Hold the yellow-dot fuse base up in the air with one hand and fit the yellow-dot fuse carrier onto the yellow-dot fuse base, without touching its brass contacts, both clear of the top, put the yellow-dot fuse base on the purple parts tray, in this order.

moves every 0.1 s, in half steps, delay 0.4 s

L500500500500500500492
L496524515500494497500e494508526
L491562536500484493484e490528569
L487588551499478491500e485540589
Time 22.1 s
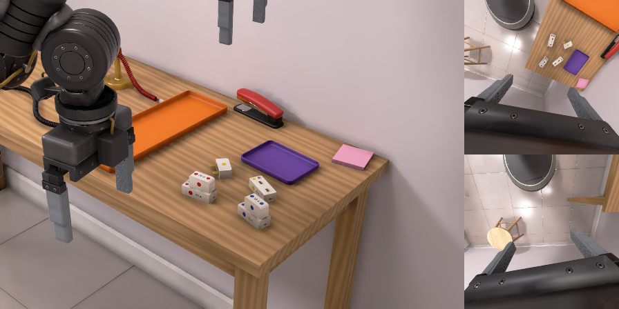C531 R461628426500600500546500589110e396539404 L506605528500600500546500589110e448540555

L486594557496476491492e486546587
L487594554497476490500e489554584
L486596552497476490492e496566584
L487594551499476488500e491556570
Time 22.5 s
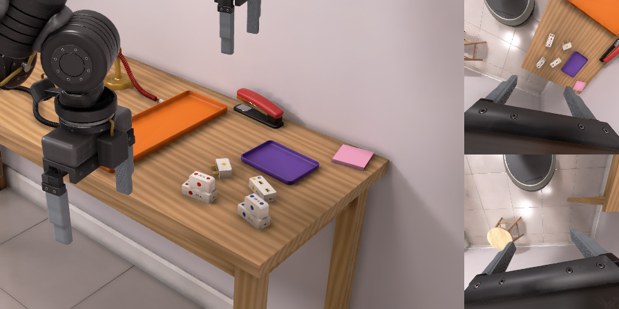C531 R461628426500600500546500589110e396539404 L505614532503600500539498592094e447543562

R499500498 L487594554500474490500e489552560
L485594555499476491500e490560559
L487594554497476490500
L487592554499476488500
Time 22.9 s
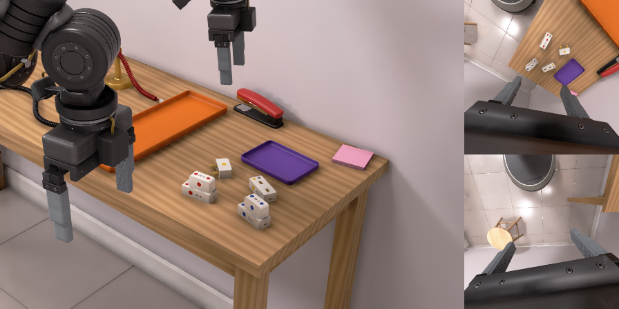C531 R461628426500600500546500589110e396539404 L502634544510599499523498597078e445554580

L485594555500476490497
L485594555499476491497
L487594554499476491497e481558536
L493592545500480493500
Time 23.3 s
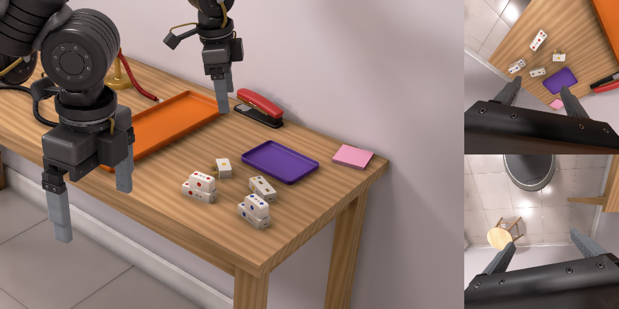C531 R461628426500600500546500589110e396539404 L499654555518598501504499600078e443567593

L498592531501486494500
L503572518
L503540508502498499500
L501514502
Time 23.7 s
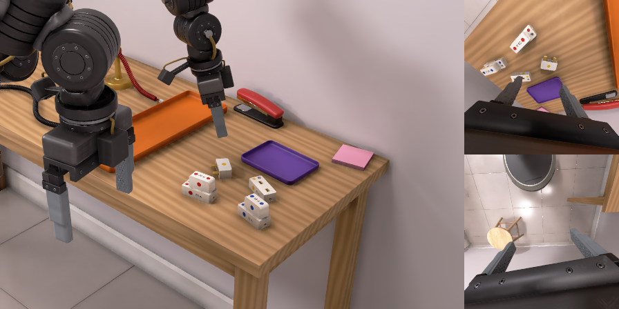C531 R461628426500600500546500589110e396539404 L497674567524597503487500599075e440583603

L499502498
hold
L500500500
hold
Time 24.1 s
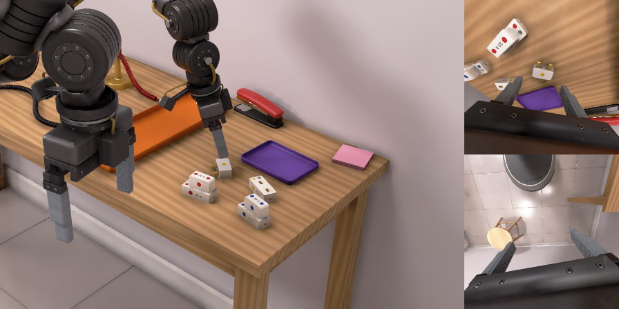C531 R461628426500600500546500589110e396539404 L497687570525597504483500599075e442591605

L503506500
L506528501500498500500
L510552503500496500500
L514560505
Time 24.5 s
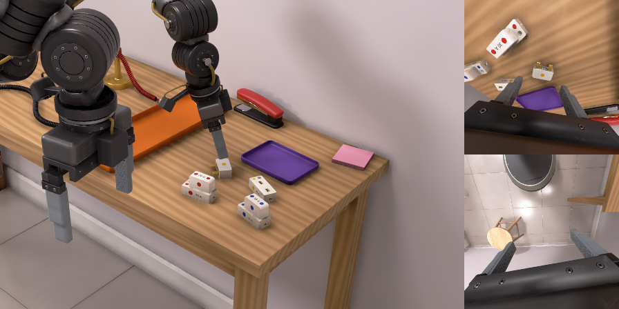C531 R461628426500600500546500589110e396539404 L497687570525597505483500599075e442591605

L514554505
L511540502
L506526501
L502512499
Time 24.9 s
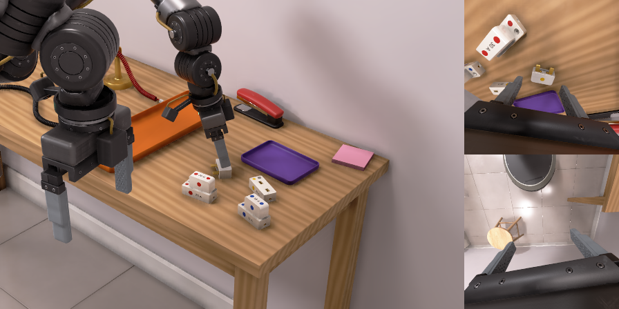C531 R461628426500600500546500589110e396539404 L499694570525597505481500598075e444595605

hold
hold
L500498500499500498460
L500498500499500498460
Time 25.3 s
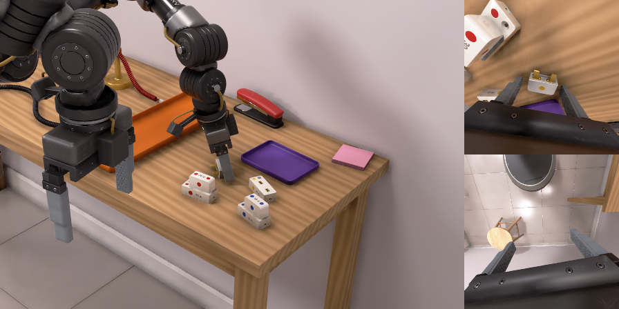C531 R461628426500600500546500589110e396539404 L501702571525597505481500598075e447603605

L500498500500500500460
L498500501500500500460
L500500500500500500460
L500500500500500500490
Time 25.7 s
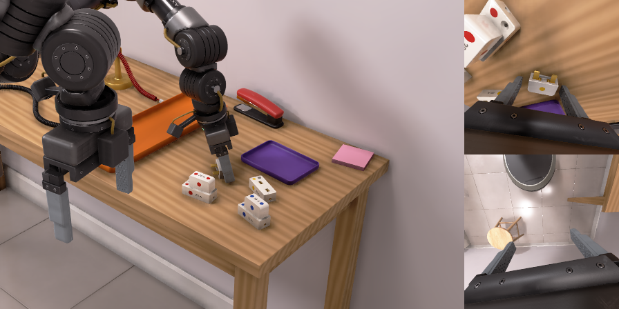C531 R461628426500600500546500589110e396539404 L501702571526597505481500598075e447603605

L500500500500500500490
L500500500500500500490
hold
hold
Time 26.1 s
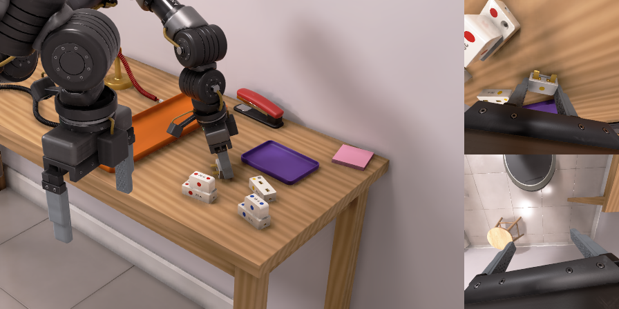C531 R461628426500600500546500589110e396539404 L501702571526597505481500598049e447602605

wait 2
R501496519510498503490 L500462500
R502494538521496505480 L498426497
R503494545526494506500 L493412487497508500500
R504494544526494506474 L487424475494516499500
R505492545525494507500 L482438464489524498500
R505492548525494507490 L477450455486530498500
R503492549525494507500 L474454450485534496500
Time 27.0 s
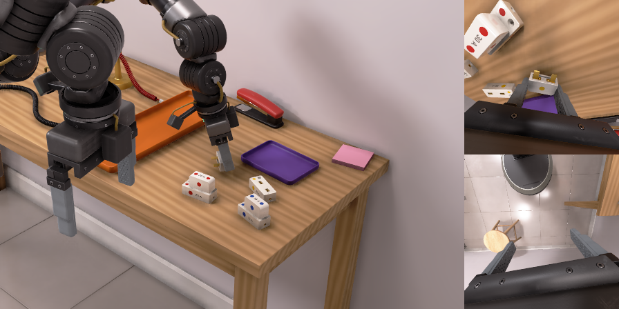C531 R461627430498600507545495589106e398540401 L501695571526597504481500598049e445598606

R503492545526494506490 L471452447482536496500
R503492545526494506500 L470450445482538496500
R503492545526494506489 L469452446483538497500
R505492545525494507500 L470454448483536497500
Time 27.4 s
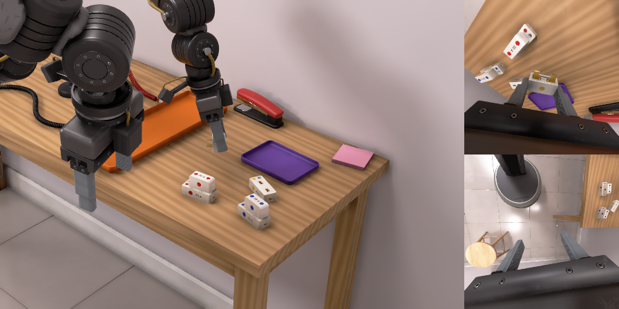C531 R462626440493597524541481589070e402544395 L497681564527596494497507600049e438587606

R505492545525494507500 L473454448482536496500
R504490546525494504500 L471454447482536496500
R504490546526494506500 L469452446483536497500
R503490545526494506500 L467452447485536496500
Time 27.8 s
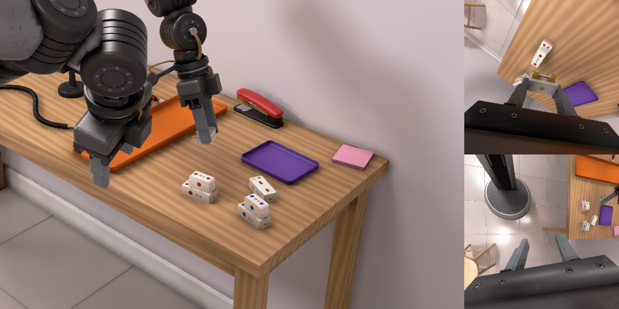C531 R463624450487590541539466586049e408550389 L491671553526594476524518595049e430582607

R504492544525494507500 L468452449483536497500
R504490544526494506500 L470452448482536496500
R504490546526494506500 L468452449482536496500
R503488545525494507500 L468452449483536497500
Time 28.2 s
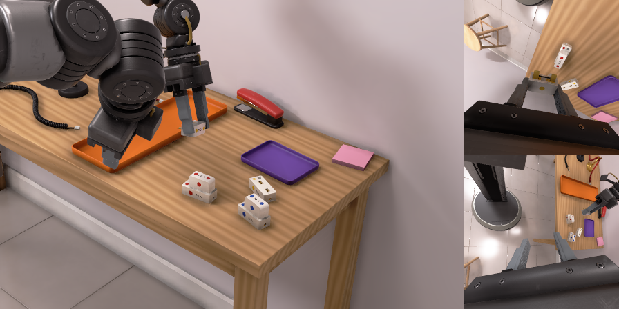C531 R464622459481581556537453580049e414558385 L485661542520589459548528583049e424580608

R502488543525494507500 L468452449483536497500
R504488544526494506500 L467452450483538497500
R506490543526494506500 L467452450484538494500
R504488544526494506500 L467452450484536494500
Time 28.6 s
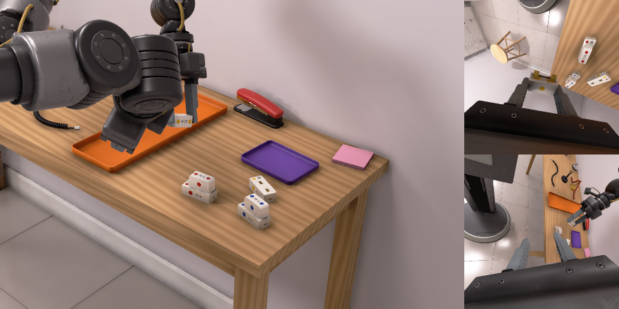C531 R465620469475569568536441572049e420568383 L478651531510583445568535564049e421580609

R503490545525496507500 L467452450483536497500
R500494544521496505500 L466452453483536497500
R495498545518496504500 L466452453483536497500
R488508548511498502500 L466452453483536497500
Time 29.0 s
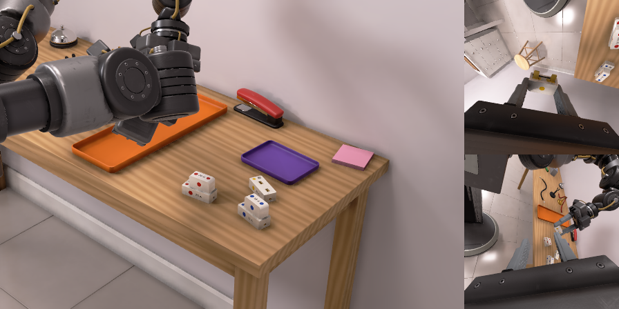C531 R466618478469554578535430562049e426578383 L471641521496576435583539540049e424582609

R482516547506500501500 L467454455483534497500
R484514536 L477466468488524497500
R491508521 L488482484494512499500
L495492494497504500500
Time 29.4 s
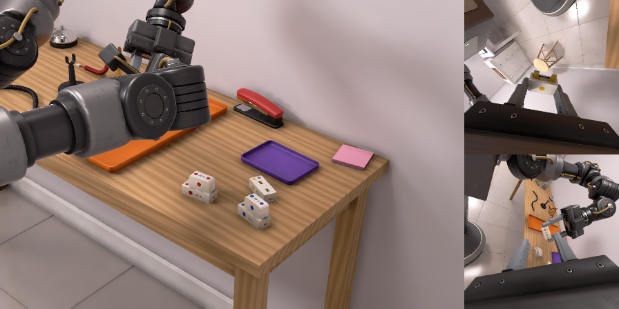C531 R466616487464540584536423552049e430588387 L464632511480568430591539513049e430586609

hold
R499500498
hold
hold
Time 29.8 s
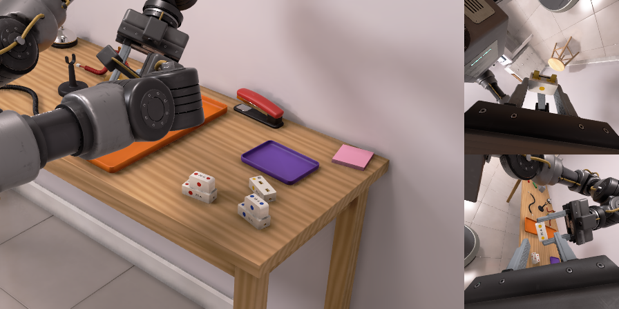C531 R463619495464538585537422551049e432591390 L459625504469563429592538493049e437590607

R493508517
R485516533502498499500
R482520540
R484516536
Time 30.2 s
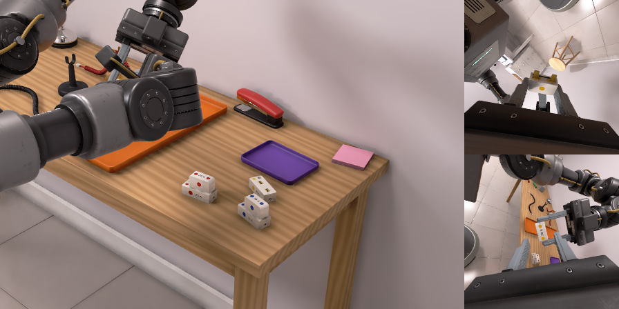C531 R463619495464538585537422551049e432591390 L459624504469563429592538492049e438590607

R487512529
R488510521
R494506512
hold
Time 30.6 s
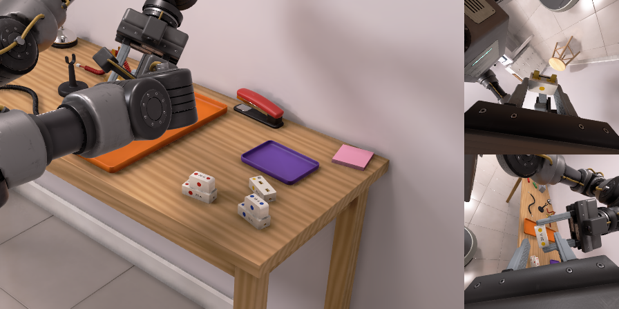C531 R461622502463538585536421550049e433592394 L459624504469563429592538492049e438590607

hold
R499500498500500500460
R499498498500500500460
R499498498500500500460
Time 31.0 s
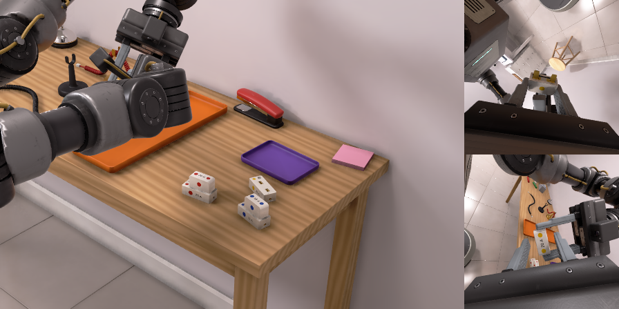C531 R459624506463538585536421550049e434593397 L459624504469563429592538493049e438590607

R500500500500500500464
hold
hold
hold
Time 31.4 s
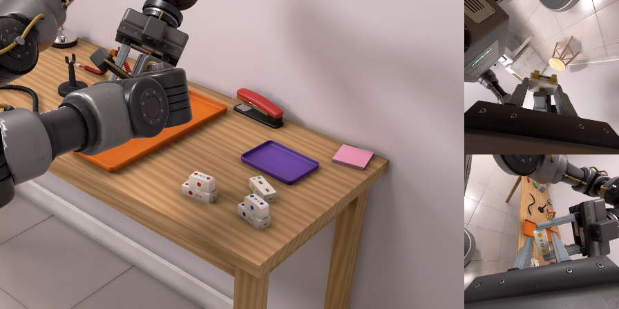C531 R459624506463538585536421550029e434593397 L459624504469563429592538493049e438590607

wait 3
L499500498500502500510
hold
hold
R500498500500500500500
L506488515
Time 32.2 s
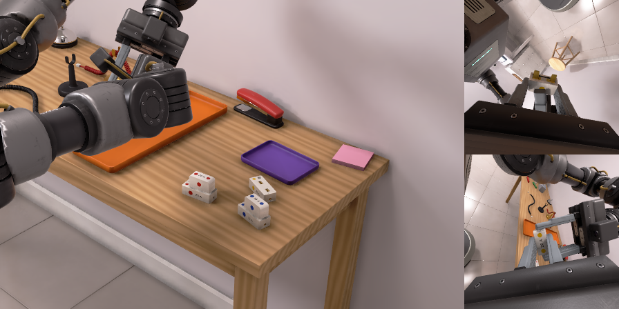C531 R459624506463538585536421550021e434593397 L459625504469563429592538493049e437590607

L519466540
L530466559499496498500
L538492564499492496500
L546528563501488492500
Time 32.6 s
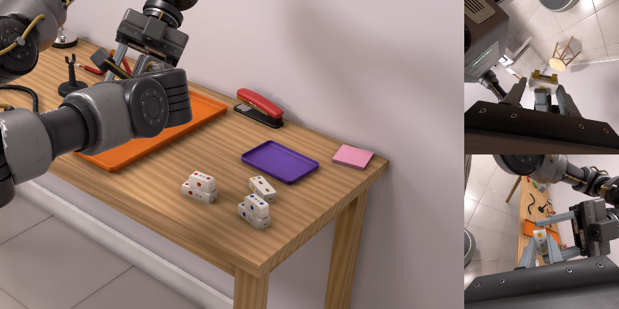C531 R459624506463538585536421550021e434593397 L459624504468563429592538492059e438590607

L553560560502484489500
L557578562502482486497
L557584562502482486500
L558584564502480486500
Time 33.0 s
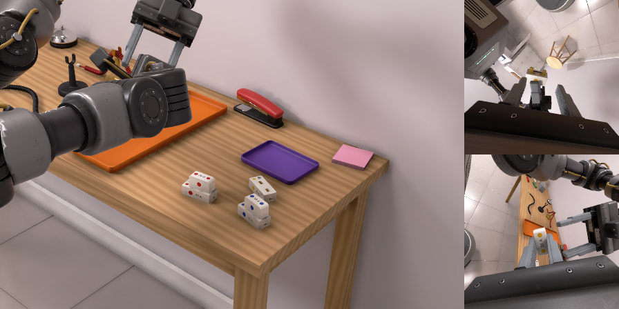C531 R459624506463538585536421550021e434593397 L466620516472563427593536495059e430586609

L560584563502480486500
L560584563504480485500
L557584562504480485500
L558584564502480486500
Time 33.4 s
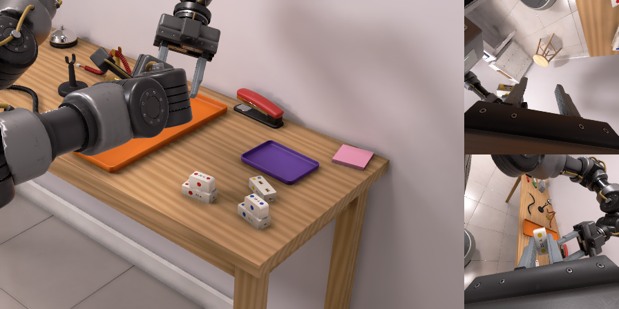C531 R459624506463538585536421550021e434593397 L478636529487565425596527507056e425586610

L558584564502480486500
L558584564502480486500
L560584563504478485500
L560584563504478485500
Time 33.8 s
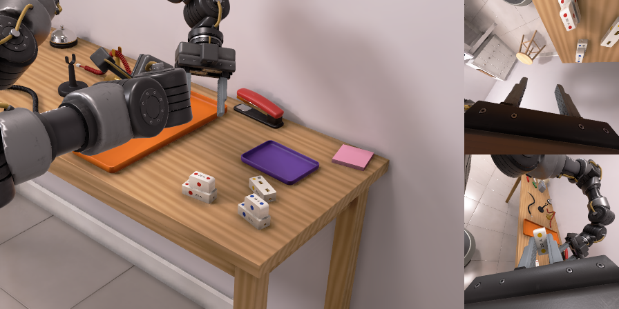C531 R459624506463538585536421550021e434593397 L490653542504566425596517520056e424589611

L558584564502480486500
L553582550502484489500
L545584525501486492500
L530568503
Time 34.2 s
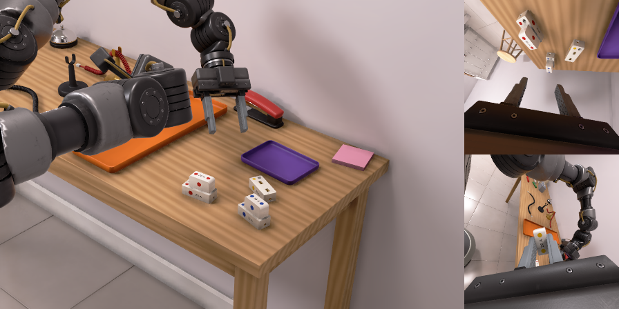C531 R459624506464538585536421550021e434593397 L503670555521566428594508534056e427595612

L515542494502496496500
L505518494
hold
hold
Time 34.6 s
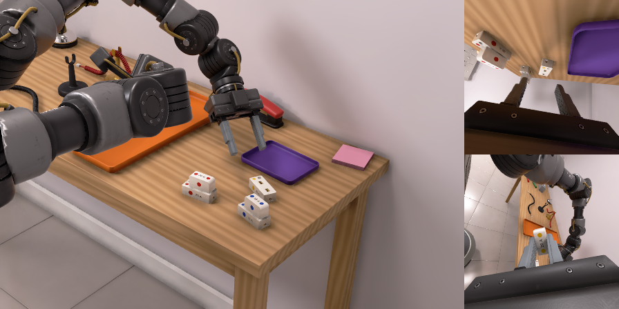C531 R459624506463538585536421550021e434593397 L513687563533564430590501543056e433604612

hold
hold
L509518481500498500500
L518534463
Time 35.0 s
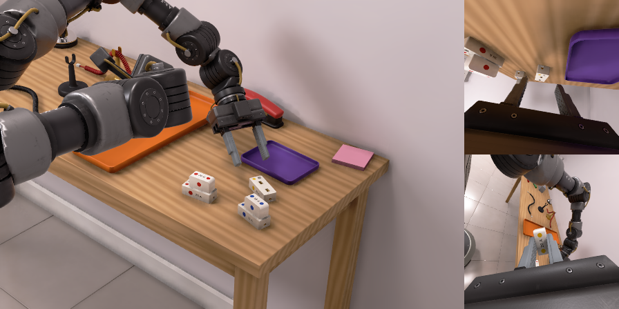C531 R459624506463538585536421550021e434593397 L514691563534564431590499544056e436607611

L520538456
L520534463
L515526472
L508518480
L502508489
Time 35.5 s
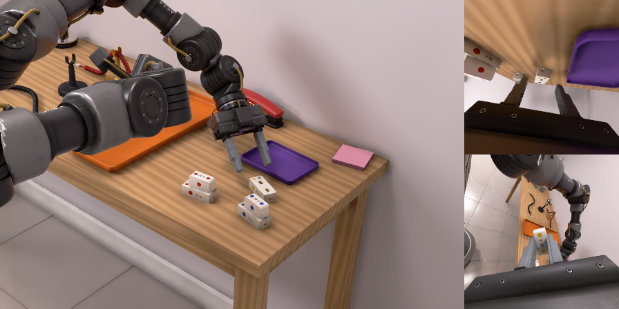C531 R459624506463538585536421550021e434593397 L516694559535564432589500545056e439610610

L502502496
hold
L500500500500500500460
L498500501500500500460
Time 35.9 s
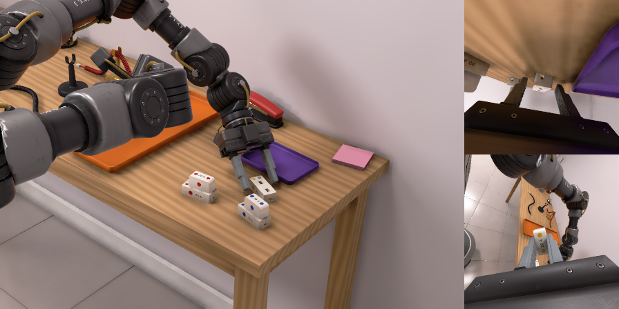C531 R459624506463538585536421550021e434593397 L519700553535564432589500545056e444614608

L498500501500500500460
L500498500
L499498498500500500460
hold
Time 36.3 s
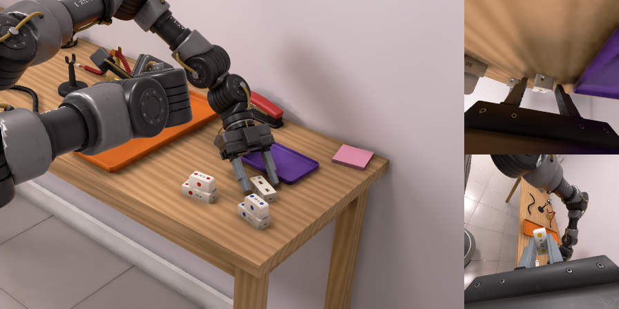C531 R459624506463538585536421550021e434593397 L520701552535564432589500545056e444615608

hold
L500498500
hold
hold
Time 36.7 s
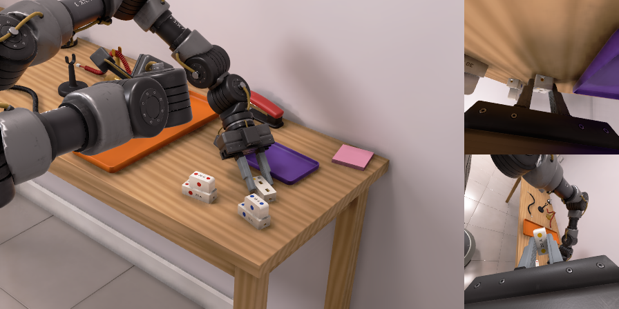C531 R459624506463538585536421550021e434593397 L520701552535564432589500545030e444615608

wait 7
R528512485498516497500 L499460498
R557526469494530492500 L499424496502500499500
R570532460493536490500 L499412478505500494500
R567532459493538490500 L500426456509500486500
R571532461491540491500 L507444434514500478500
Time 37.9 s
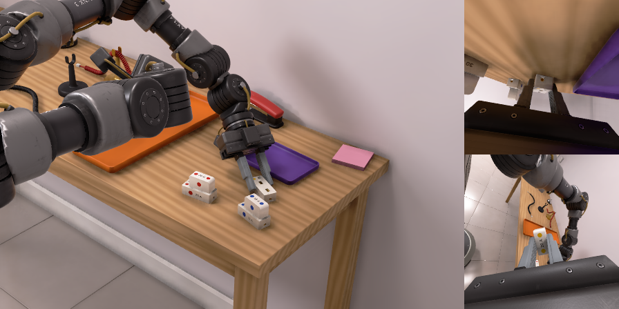C531 R459624506464538585536421550021e434593397 L519700552535564432589500545030e444615608

R572532460491538491500 L509456417518502470500
R571532461493538490500 L509462407520502466500
R570532460492538489500 L508462405520500466500
R568530458490538490500 L507462404520500466500
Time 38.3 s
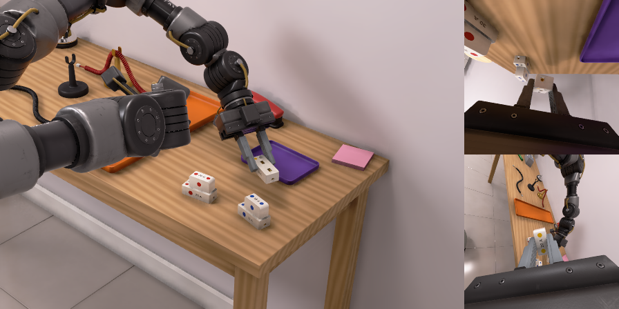C531 R474631498490544589544421543021e432592390 L520684546540565435589491545030e439608610

R570530457491538491500 L508460405520502466500
R570532457493538490500 L509462407520502466500
R571532459493538490500 L508462405523500466500
R568530458493536490500 L507462404523500466500
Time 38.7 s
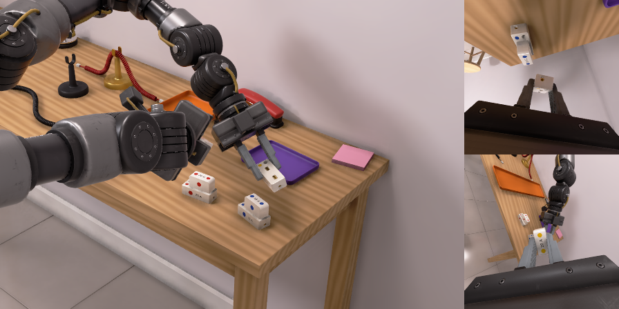C531 R489638490518549585549420535021e431591386 L522676527555563444584464541030e442610609

R568530464493534490500 L507460404522500465500
R562532483495526494500 L507460404520500466500e597544406
R552534504496514498500 L508460408521500468500
R534526510499506498500 L508470435515500477500
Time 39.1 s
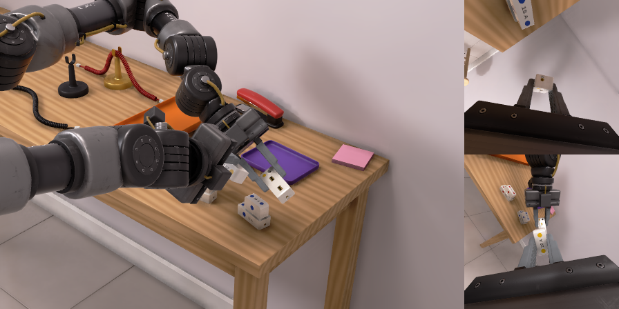C531 R504645481543551574552419526021e431592385 L523668507569556453572439533030e454619602

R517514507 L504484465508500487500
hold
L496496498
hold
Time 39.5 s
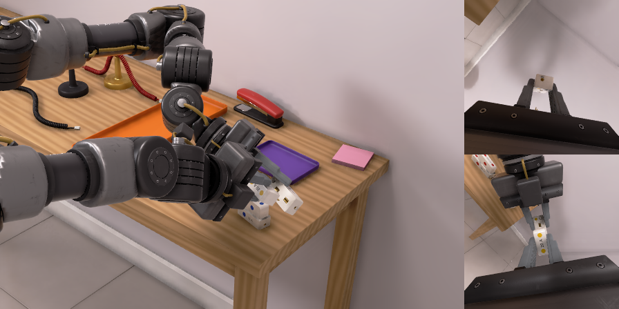C531 R516651478555552565553418521021e433596390 L525660488580544459556420522030e474628584

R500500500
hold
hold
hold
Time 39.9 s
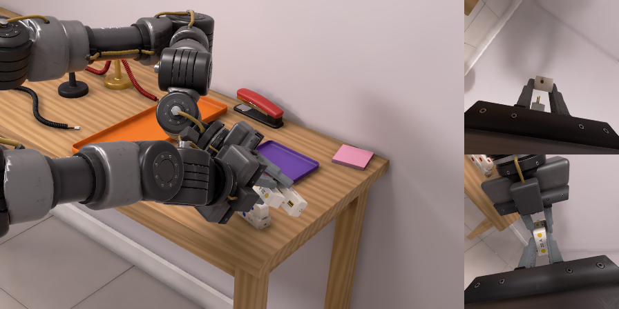C531 R517652479556552565553417520021e434598392 L525659486582542461553418521030e479629577

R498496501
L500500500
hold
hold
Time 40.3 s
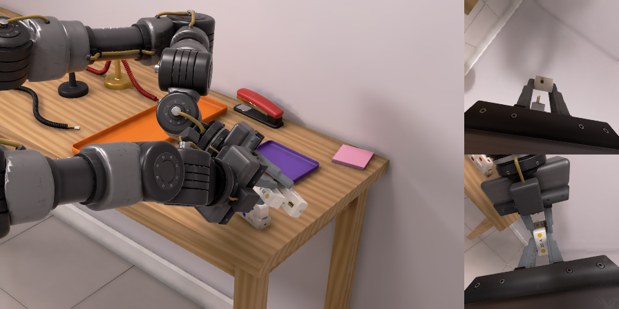C531 R517653479556552565553417520021e434598392 L525659486581543461553418521030e479629577

hold
R505502496508488504500
R511506495516478508500
R514508495516478506500
R512508499512486503500
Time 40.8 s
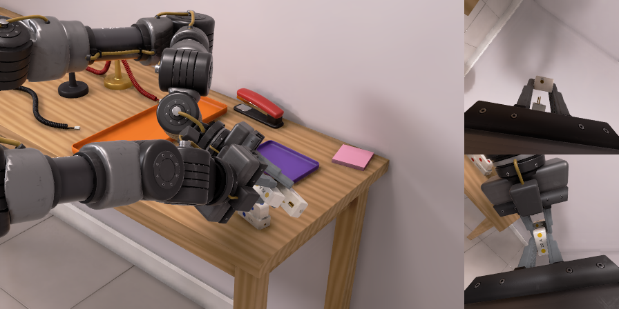C531 R517652479556552565553417520021e434598392 L525659486581543461553418521030e479629577

R509506506506494501500
R507506510
R507506510
R507508507
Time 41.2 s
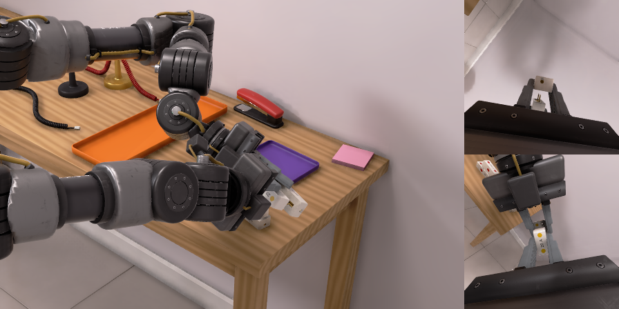C531 R519653478546548575554418520021e435605391 L525659486581543461553418521030e479629577

hold
R502502503
hold
hold
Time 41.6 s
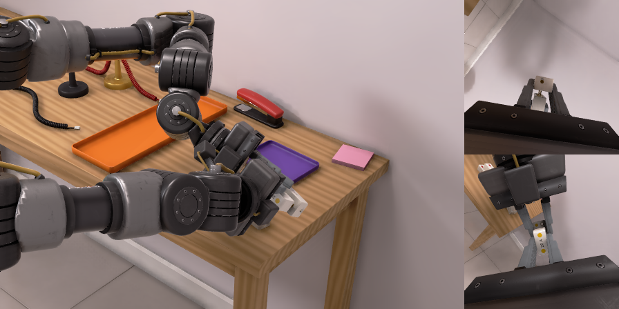C531 R521655480543547577553418520021e436608394 L525659486582543461553418521030e479629577

R505504506
R510508510
R512510513
R512510513
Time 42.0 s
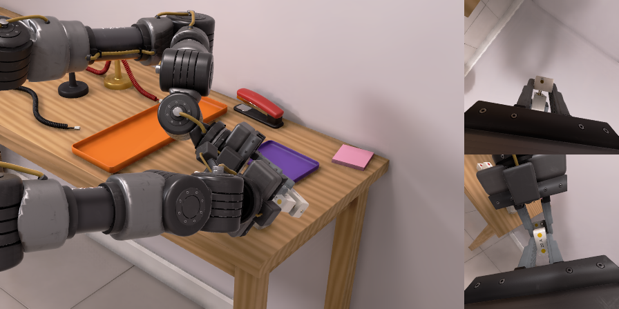C531 R521655480543547577553418520021e436609395 L526660486582543461553418520030e479629577

R512512513
R513512515
R511512515
R505508511 L487490489496504498500
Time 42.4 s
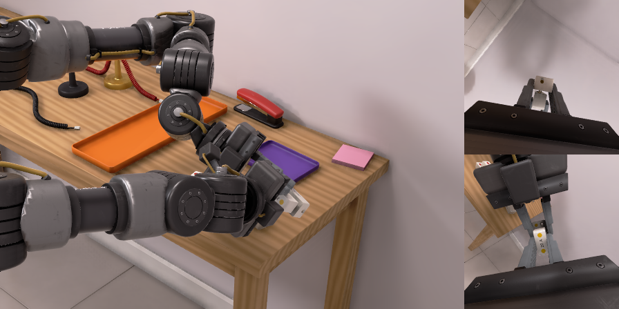C531 R523656481543547577553418520021e436610397 L526660487582543462553418520030e479629577

R500502503
R493496497
R490490493
R486488491
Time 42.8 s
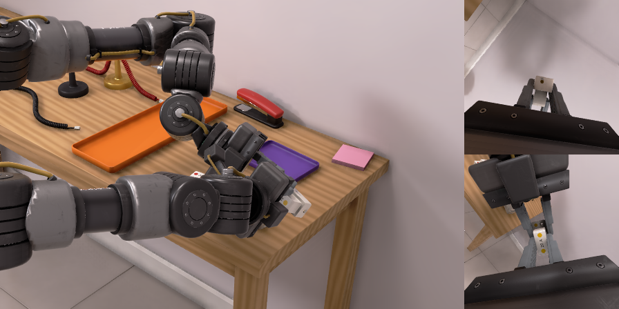C531 R524657482542546578553418520021e437612400 L527660487582544463553418520030e479629577

R490490493
hold
hold
R500498500
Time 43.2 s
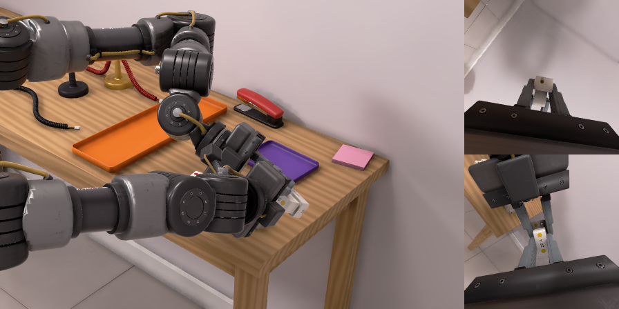C531 R523657481544547577553418520021e436610397 L526660486582543462553418520030e480629577

R501500502501498502510
hold
hold
hold
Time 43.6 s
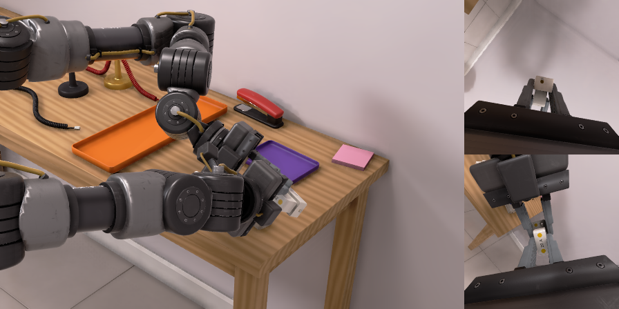C531 R522656481544547577553418520021e436609396 L525659485581542460553418520030e479629577

R496496495
R485484476 L500498503
R473470453 L498500511497498502500
R463456435 L498508536490494507500
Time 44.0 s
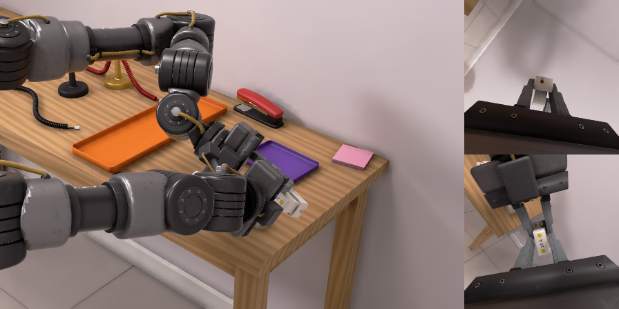C531 R522656481543547577554418520031e436609397 L525659486582542461553418521030e479629577

R460448430 L500514564484490512500
R459444429500500500500 L502520595476486515500
R461448435 L503520611473484517500
R474466457 L504520615471484518500
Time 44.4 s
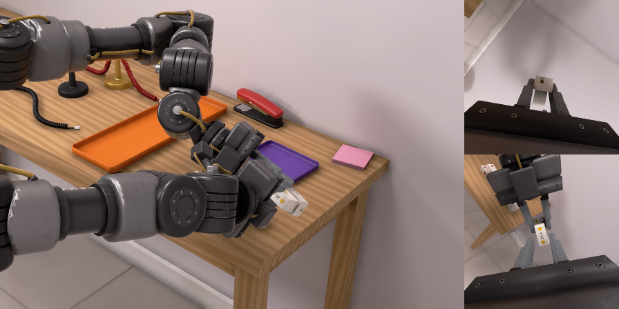C531 R519652475543547577554418520031e435606390 L525660487582543461554419523030e479629578

R490486483 L505520613471484518500
L506524614471482518500
L507526616471482518500
L504526615471482518500
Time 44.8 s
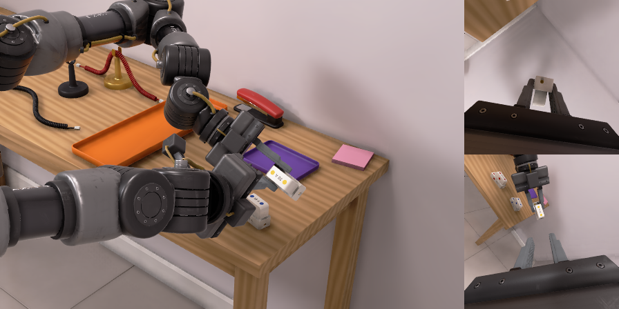C531 R511641461544547577553418519031e428596373 L526664507580546462559431541030e462625596

R497500500 L502524612471482518500e444454521
L502524612471482518500e450464516
L505522613471482518500e461472511
L506524614472482520500
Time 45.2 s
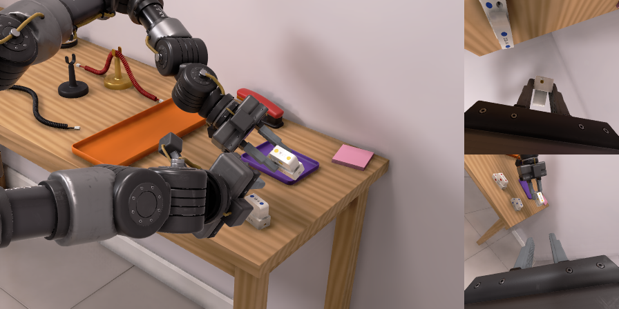C531 R510641460543547577554418520031e427594371 L528670531578549462561450561030e445611608

R500500500 L505524613474482519500
L503526611474482519500
L504528605474482519500
L503544579481488514500
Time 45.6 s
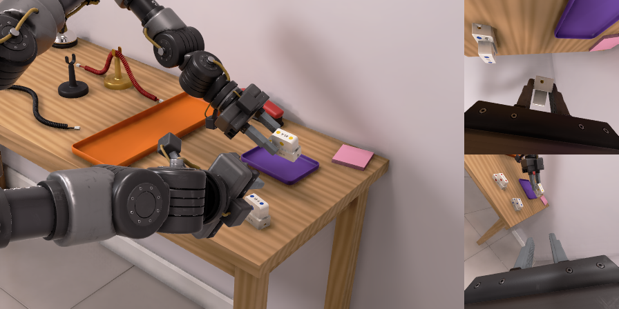C531 R510641460543547577554418520031e427594371 L528675555576552461557473577030e434603611

L501558546489492508500
L501550522
L501526504
L499508498
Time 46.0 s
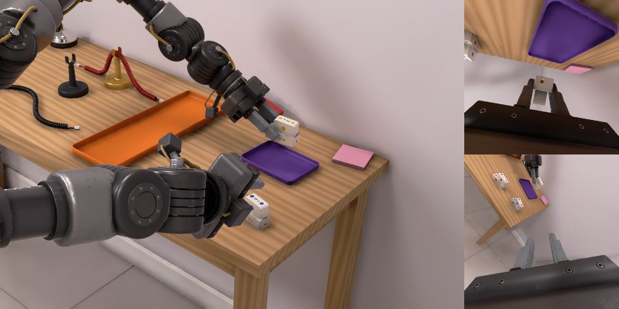C531 R510641460543547577554418520031e427594371 L529681577574555461550496587030e431600612

hold
L497498500499500498500
L500498500
hold
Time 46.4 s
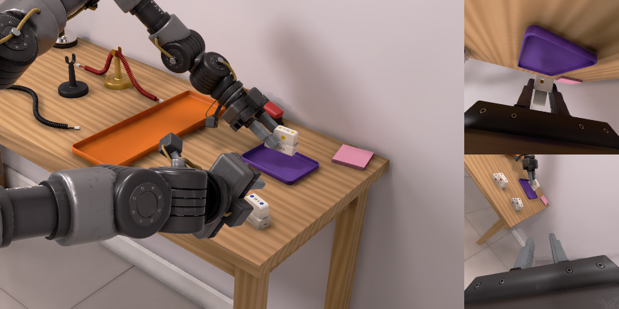C531 R510641460543547577554418520031e427594371 L530690581573556460548500588030e434605612

hold
hold
R500500497
R500500497
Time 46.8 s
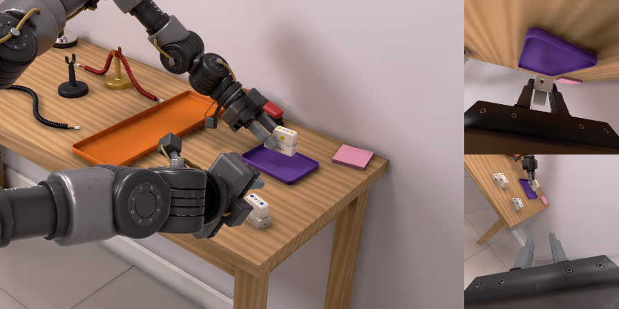C531 R510641460543547577554418520031e427594371 L530690581573555460548500588030e435605612

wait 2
L499518498
L499538498
L500542500
L500532500
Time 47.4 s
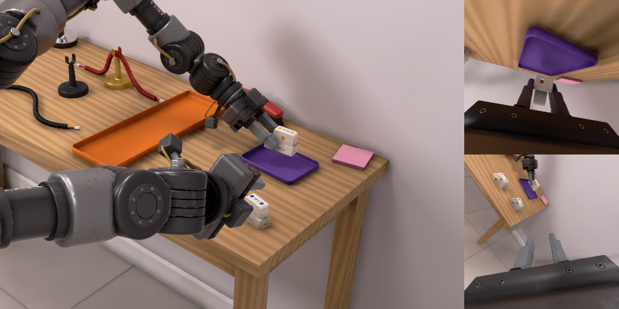C531 R510641459543547577554418520031e427594371 L530690581573555460548500588030e435605612

L498520501
L497512500
L499506498
hold
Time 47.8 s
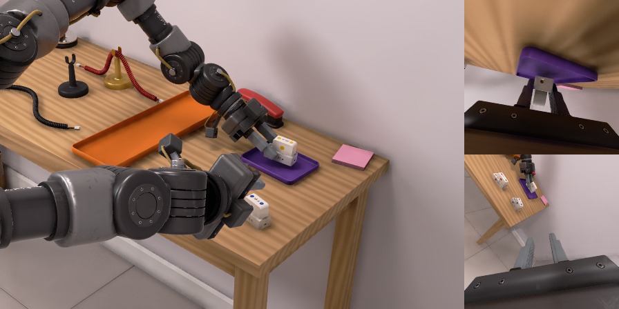C531 R510641459543547577554418520031e427594371 L530697581573555460548500588030e438609611

hold
L500500500500500500500
hold
hold
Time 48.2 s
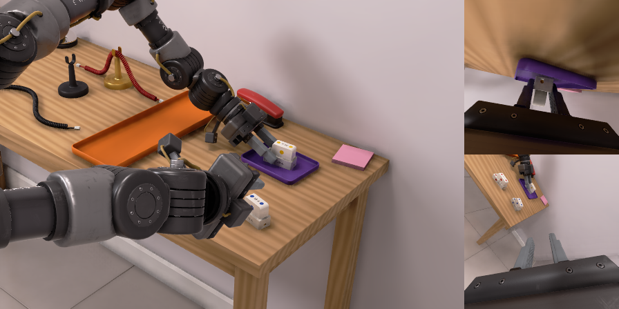C531 R510641459543547577553418520031e427594371 L530699581574554460547500588030e440611610

hold
L500498500500500500500
hold
hold
hold
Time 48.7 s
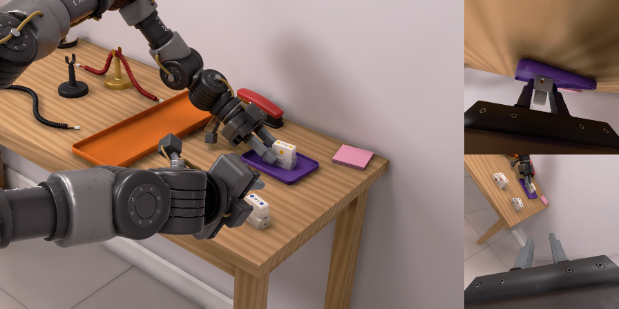C531 R510641459543547577554418520031e427594371 L530699581574554460547500588030e440611610

L500498500500500500518
L500500500
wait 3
L485490506501500502500
L466476517
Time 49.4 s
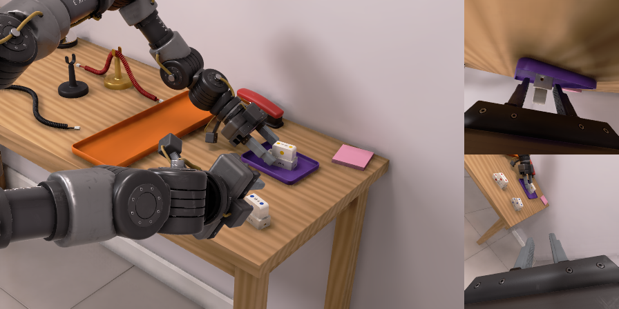C531 R510641459543547577554418520031e427594371 L530699581574554460547500588048e440611610

L455454523501500502500
L456434522
L461420521
L464414518
L474434511
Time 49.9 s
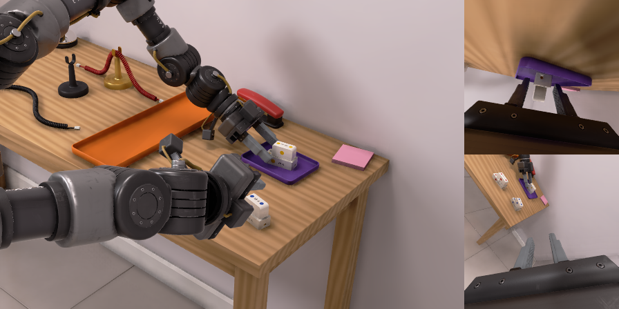C531 R511641459543547577554418520031e427594371 L527697583574555461547500588048e437608611

L489466505
L498492501498502501500
hold
hold
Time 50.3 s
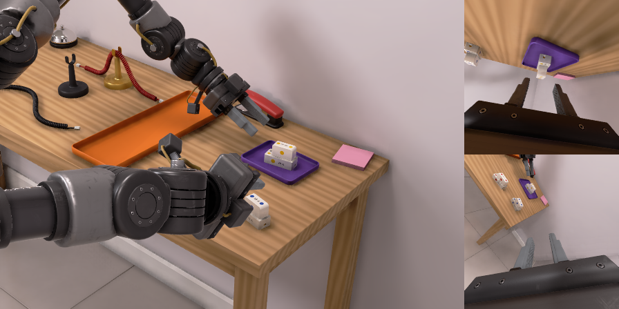C531 R510641459543547577554418520031e427594371 L518681587574555461547500588048e425595613

hold
hold
hold
hold
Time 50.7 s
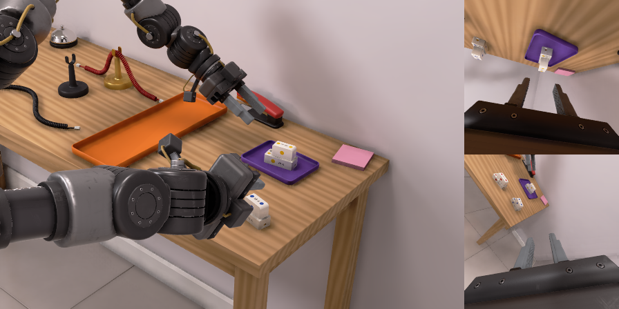C531 R510641459543547577554418520031e427594371 L517677588573555460548500588048e423592612

hold
hold
hold
hold
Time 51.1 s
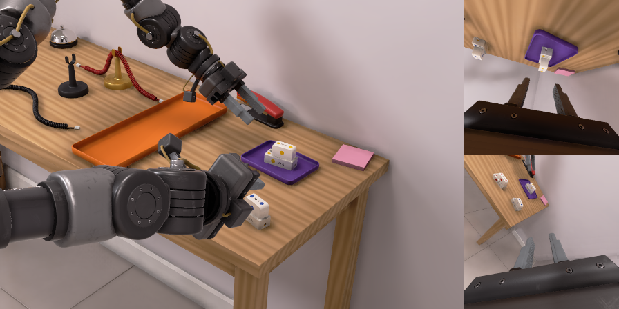C531 R510641459543547577554418520031e427594371 L517677588573555460548500588048e423592613

hold
hold
hold
hold
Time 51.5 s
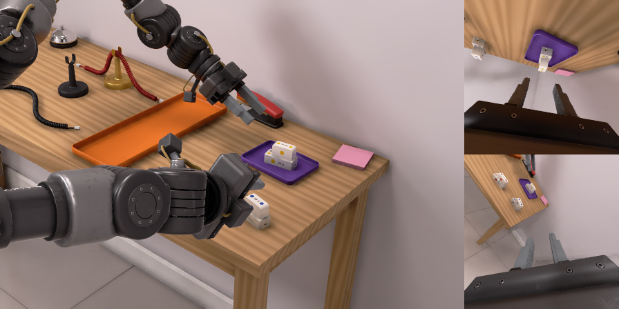C531 R510641459543547577554418520031e427594371 L517677588573555460548500588048e423592613

hold
hold
hold
hold
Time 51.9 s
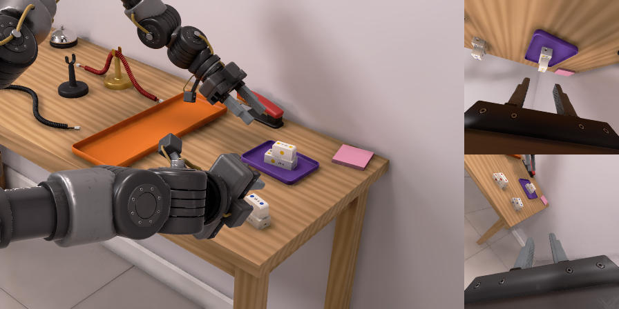C531 R510641459543547577554418520031e427594371 L517677588573555460548500588048e423592613

done
